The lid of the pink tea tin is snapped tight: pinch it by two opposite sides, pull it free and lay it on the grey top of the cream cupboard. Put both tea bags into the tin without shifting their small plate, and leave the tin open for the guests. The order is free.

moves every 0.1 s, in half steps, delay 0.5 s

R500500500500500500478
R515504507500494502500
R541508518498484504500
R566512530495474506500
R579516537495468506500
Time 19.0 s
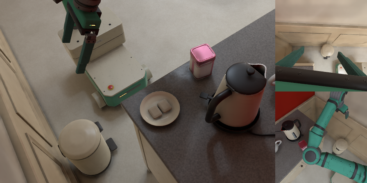C557 R435654383456587479457500590128e523636464

R589518540495464506500
R591518540495464506500
R592518543495464506500
R590518542495464506500e525542605
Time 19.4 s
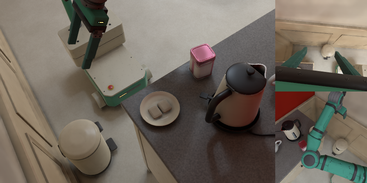C557 R441655386456586474450500587106e526638468

R591518540493462505500e517544602
R593518541494464503500e511542601
R594518543494464503500
R592518543494464503500
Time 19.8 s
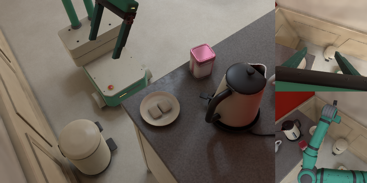C557 R460659394461583460429500570106e536645490

R592518543494464503500
R594518543494464501500
R594518543492462501500
R594518543492462501500
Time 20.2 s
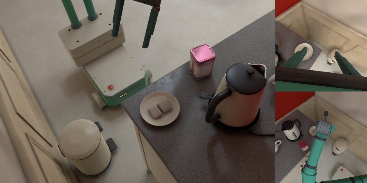C557 R480663403471579446412500548106e540654513

R594518545494464499500
R594520545494464499500
R596518545492464499500
R596518545492462497500
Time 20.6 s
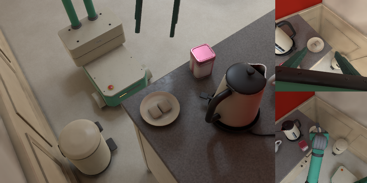C557 R500667412485575436403500523106e539663534

R591526540490464497500
R584540530488468497500
R563546516488478495500
R532546499490488495500
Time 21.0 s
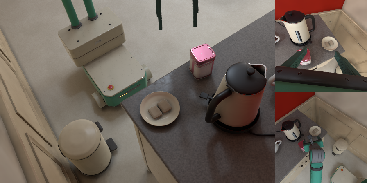C557 R523671423505570429400499492106e532673554

R513532493492496497500
R503514494
hold
hold
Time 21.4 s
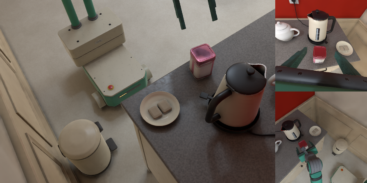C557 R539678429521565427404499471106e526682562

R496502500
R482512498500496498500
R468526497498492498500
R477548486496494500500
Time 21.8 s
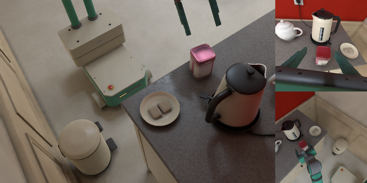C557 R542683429524561425405500469106e520691564

R498568474494496499500
R511578469494498497500
R513576469494500495500
R513570473494500497500
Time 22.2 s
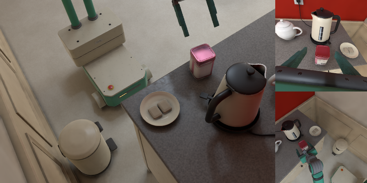C557 R539685428526561425406500467106e519693564

R508562477494500499500
R506548482496500500500
R505534486
R503518492
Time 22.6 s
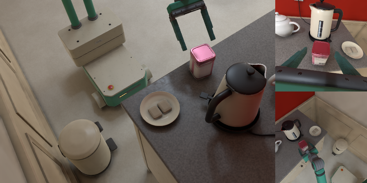C557 R539702422529557423406500465106e508708561

hold
hold
R500498500500500500460
R500498500500500500460
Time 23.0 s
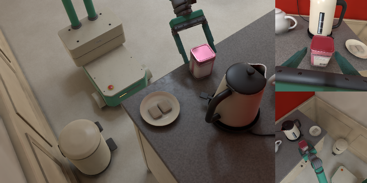C557 R541712418529554421406500465106e502714560

R500500500500500500460
R500500500500500500460
R500500500500500500490
R500500500500500500490
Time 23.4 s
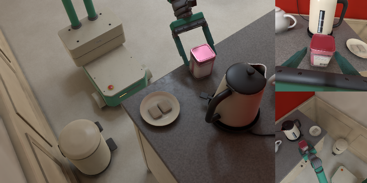C557 R541713418529554421406500465106e501715559

R500500500500500500490
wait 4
R500506504510500503500
R497512506519500508500
R497514508525500510500
R497514508529500511500
R497516508529500511500
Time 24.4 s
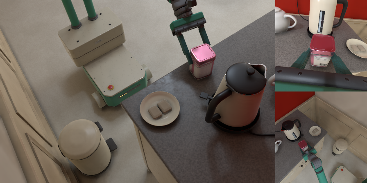C557 R541713418529554421406500465073e501715559

R497516506529500511523
hold
hold
R500500502
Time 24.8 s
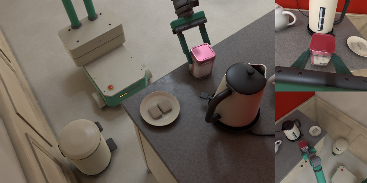C557 R541713419527563428406500465074e507711557

R500494500
R505472490490500497500
R508446479479500492500
R510434477473500489500
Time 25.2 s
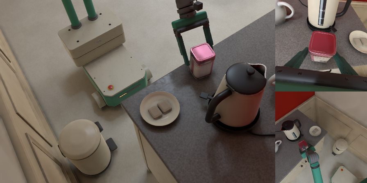C557 R540715420523574437406500465097e516702552

R508438477473500489500
R507460487483500492500
hold
hold
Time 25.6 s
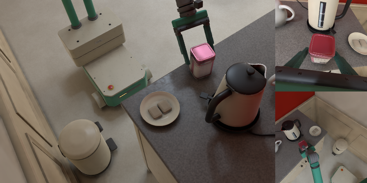C557 R541709418525569432406500465097e516703552

R500500500498500500460
R500500500500500500460
R500500500500500500460
R500500500500500500490
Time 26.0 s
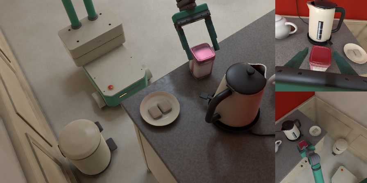C557 R542701414528559424406500465097e514705553

R500498500500500500490
R500484498500500500490
R500470498
R498464500
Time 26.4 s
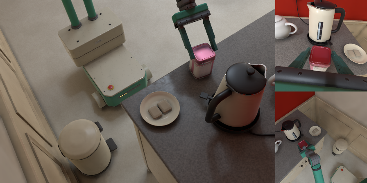C557 R542701414528559424406500465081e514706553

R498466500
R500478500
hold
hold
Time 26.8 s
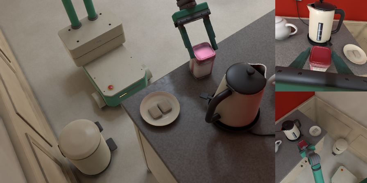C557 R543698414528559424406500465081e515704552

hold
R529500511500498500500
R562500524500496500500e504484524
R585500534500496500500
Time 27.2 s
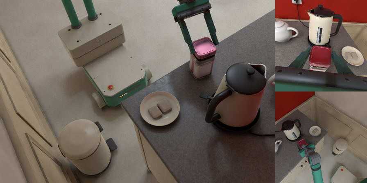C557 R542693414528559424406500465081e518701552

R597500537500494500500
R603508540500494500500
R599520537500494500500
R580548529
R558576523500496498500
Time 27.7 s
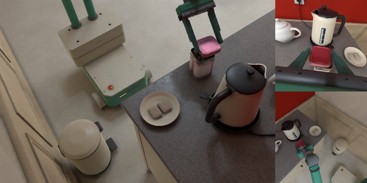C557 R551693418530559425407500463081e518698556

R531596513
R510602503
R500588500500498500500
R500566500
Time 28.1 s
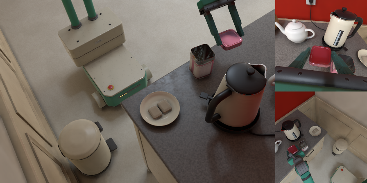C557 R570695424532559426408500461081e518696559

R500546500
R498534500502500500515
R498516500
R500504500500500500500
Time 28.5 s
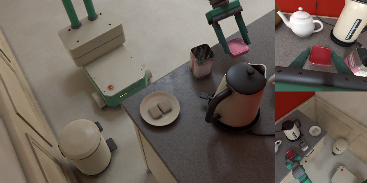C557 R578716427533558426409500459081e509708560

hold
hold
hold
R497470508e511484511
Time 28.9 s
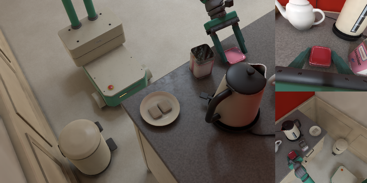C557 R578725427534559426409500459096e506711560

R493440515e518472520
R485422529
R476416540502500502500
R470412547504500502500
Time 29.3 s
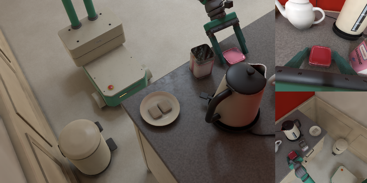C557 R578726427534559426409500459096e506711560

R462414543
R443426525504500502500
R425440503
R416464474502498500500
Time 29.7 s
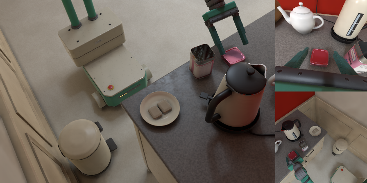C557 R575711433534559427409500458096e509705565

R412484452500496500500
R411498440
R413500440500498500500
R413502440500496500500
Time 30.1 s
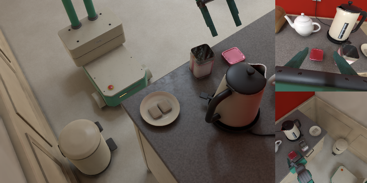C557 R563695439534561428409500458096e512699570

R411502440
R411502440498498500500e517508425
R413500438498496500500
R413500438
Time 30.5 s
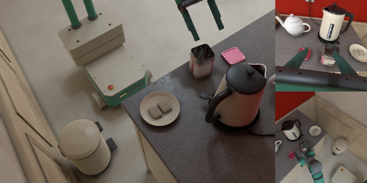C557 R544693428536561429410501456096e514701560

R413504438500496500500
R417512438
R423518437498496500500
R439524442
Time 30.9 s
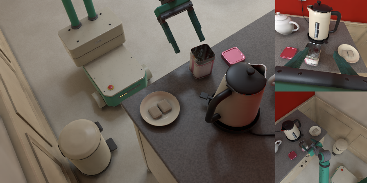C557 R528693417537560430412500453096e517703548

R450528449498498498500e513480449
R460530454498498498500e558416461
R466534457498498500500e582368459
R470538457498498500500e577346447
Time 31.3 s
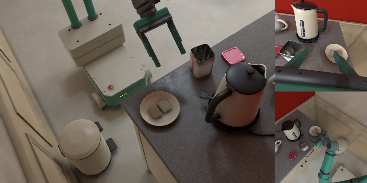C557 R507695402540560431413500450096e518706523

R474540459498498500500e558346433
R479536464e536368431
R482528472500500500500e518400439
R490516483e507442465
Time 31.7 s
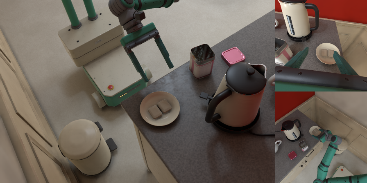C557 R499701393542559431414501449096e522699514

R497506494e503478488
Re502494500
hold
R500502498500500500481
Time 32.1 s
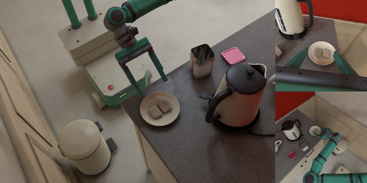C557 R493709384544557430415500447096e535664497

R507512485e501486494
R517526469500502500500e502468482
R524536458e501454472
R524540456e497448464
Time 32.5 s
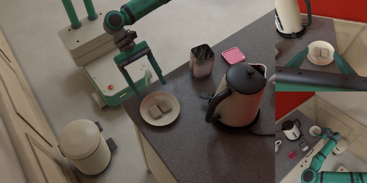C557 R493710383544557430415500447096e535661495

R517538463500502502500e494440457
R512532477e492430457
R507528487e486424453
R505526492e480426450
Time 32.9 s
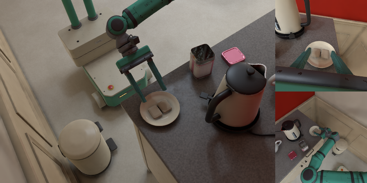C557 R496715377543557430415500448077e535656491

R504516496e485450466
hold
R500500500502500500500
R498500500502500500482
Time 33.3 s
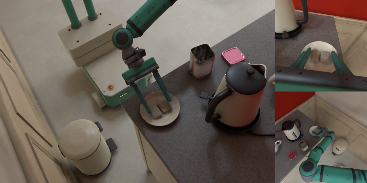C557 R499723372542557429414500448077e533642482

hold
hold
hold
R500500498500500500481
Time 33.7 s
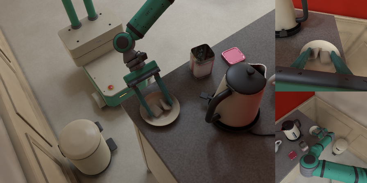C557 R500725371542557430414500448077e531635478

R500498500
R500498500500500500482
R500496500
R500496500500500500485
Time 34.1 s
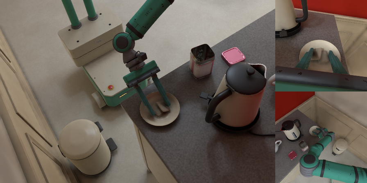C557 R499724371542557430414500448059e531635477

R500494500
R502496500
hold
R500498500
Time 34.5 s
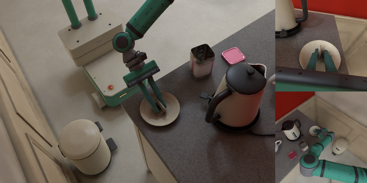C557 R499724371543557430414500448023e531635477

hold
R500500500
R500498500
R500476500
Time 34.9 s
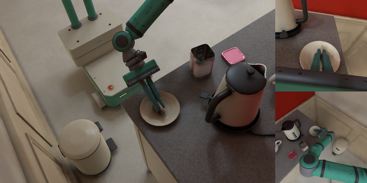C557 R499723371543557430414500448008e531634478

R502450504e503454510
R507430515504502504500e506424527
R513420529509504507500e508404545
R518414542515504507500e504390561
R522414548519504510500e505400577
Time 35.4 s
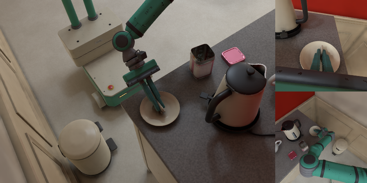C557 R499722371542557430414500448008e531633478

R531422555523506512500e513434598
R541436560527506515500e520468608
R549458559529506517500e519494596
R555480553531506517500e517510576
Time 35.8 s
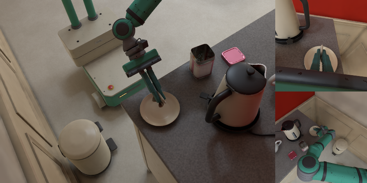C557 R501707376540561432413500450008e533614487

R558496551533506517500e509504553
R558502551533506517500
R558504549533506517500
R558504549533506515500
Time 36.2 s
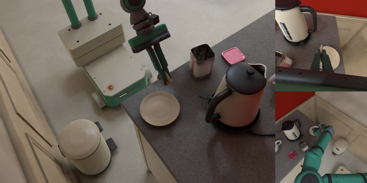C557 R509691388531576442412501453008e536605507

R558504549533506515500
R558502551533506515500
R556502549533504513500
R552502547531504511500
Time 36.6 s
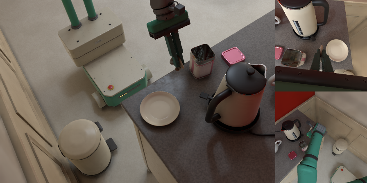C557 R521690399519590461410500457008e537604517

R543502538525504510500
R530500527517502508500
R515500513510502503500
hold
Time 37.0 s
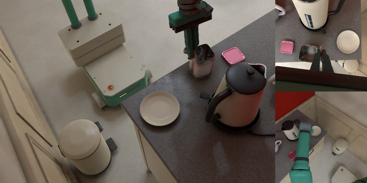C557 R532691408508598480408499461008e537604517

R500500500502500498500
hold
hold
R502520500500498500500
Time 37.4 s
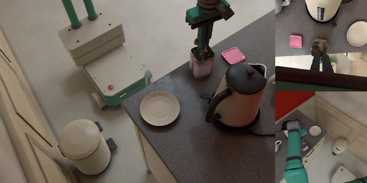C557 R541691416500600498407499464008e537606514

R500542500
R500550500500498500500
R500542500
R500526500500498500500
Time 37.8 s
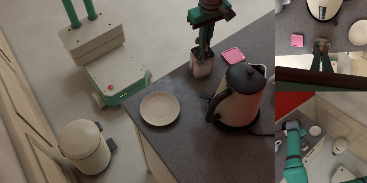C557 R541691417500600500407500464008e537605512

R500508500
hold
hold
R500522500
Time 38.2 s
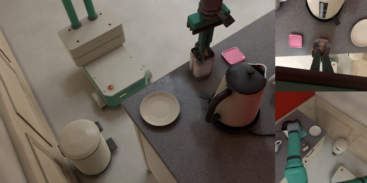C557 R542698417500600500407500463008e538609512

R500546500
R500564498500502500500
R500568498
R500562500
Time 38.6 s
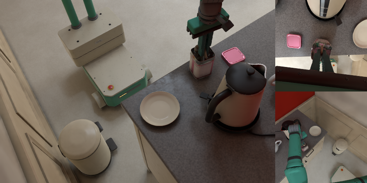C557 R542702417500600500407500462008e539611512

R500552500
R498538500
R500528500498502500518
R500514500
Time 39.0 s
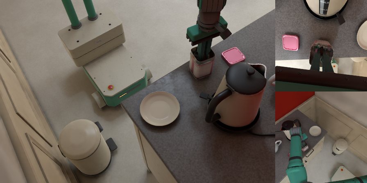C557 R542714417500600500407500463008e540617510

R500504500500500500500
hold
hold
hold
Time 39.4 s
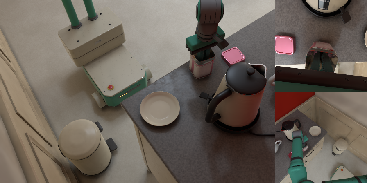C557 R542722417500600500407500463008e540622509

R500470500
R500438500
R500416500
R500408500
R500400500498500500500
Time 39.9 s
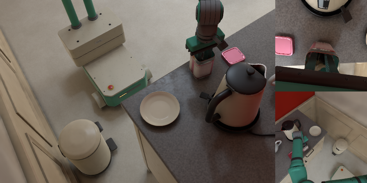C557 R542723417500600500407500463026e540623509

R500404502496500498500
R497426506484500495500
R497448508473500489540
R497466512467500487540
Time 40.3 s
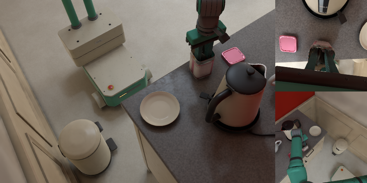C557 R542712417500600500407500463026e540616511

R493478511467500487540
R495484514467500487540
R495486512469500489530
R497488510475500492500
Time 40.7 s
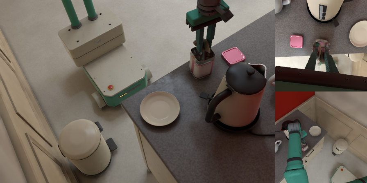C557 R541692418504600491407500463027e538604522

R497492506482500494500
R498496504
hold
hold
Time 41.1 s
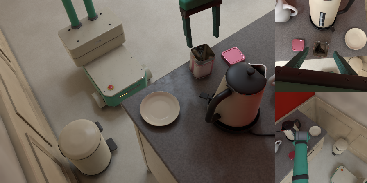C557 R540687420514594468407501463110e536603540

R500500500498500500500
hold
hold
hold
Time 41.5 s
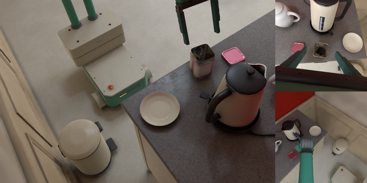C557 R540685421517589458407500463110e536604546

hold
hold
hold
hold
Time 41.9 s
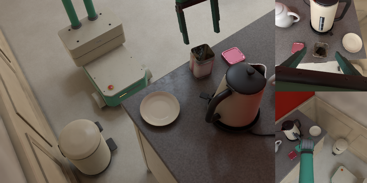C557 R540685422517589457407500463110e536604547

hold
hold
hold
hold
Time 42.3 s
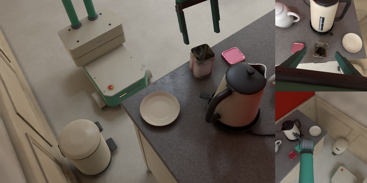C557 R540685421517589457407500463110e536604547

hold
hold
hold
hold
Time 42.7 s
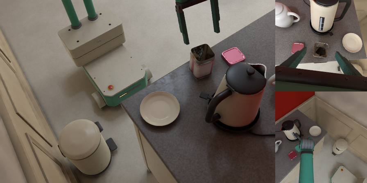C557 R540685421517589457407500463110e536604547

done
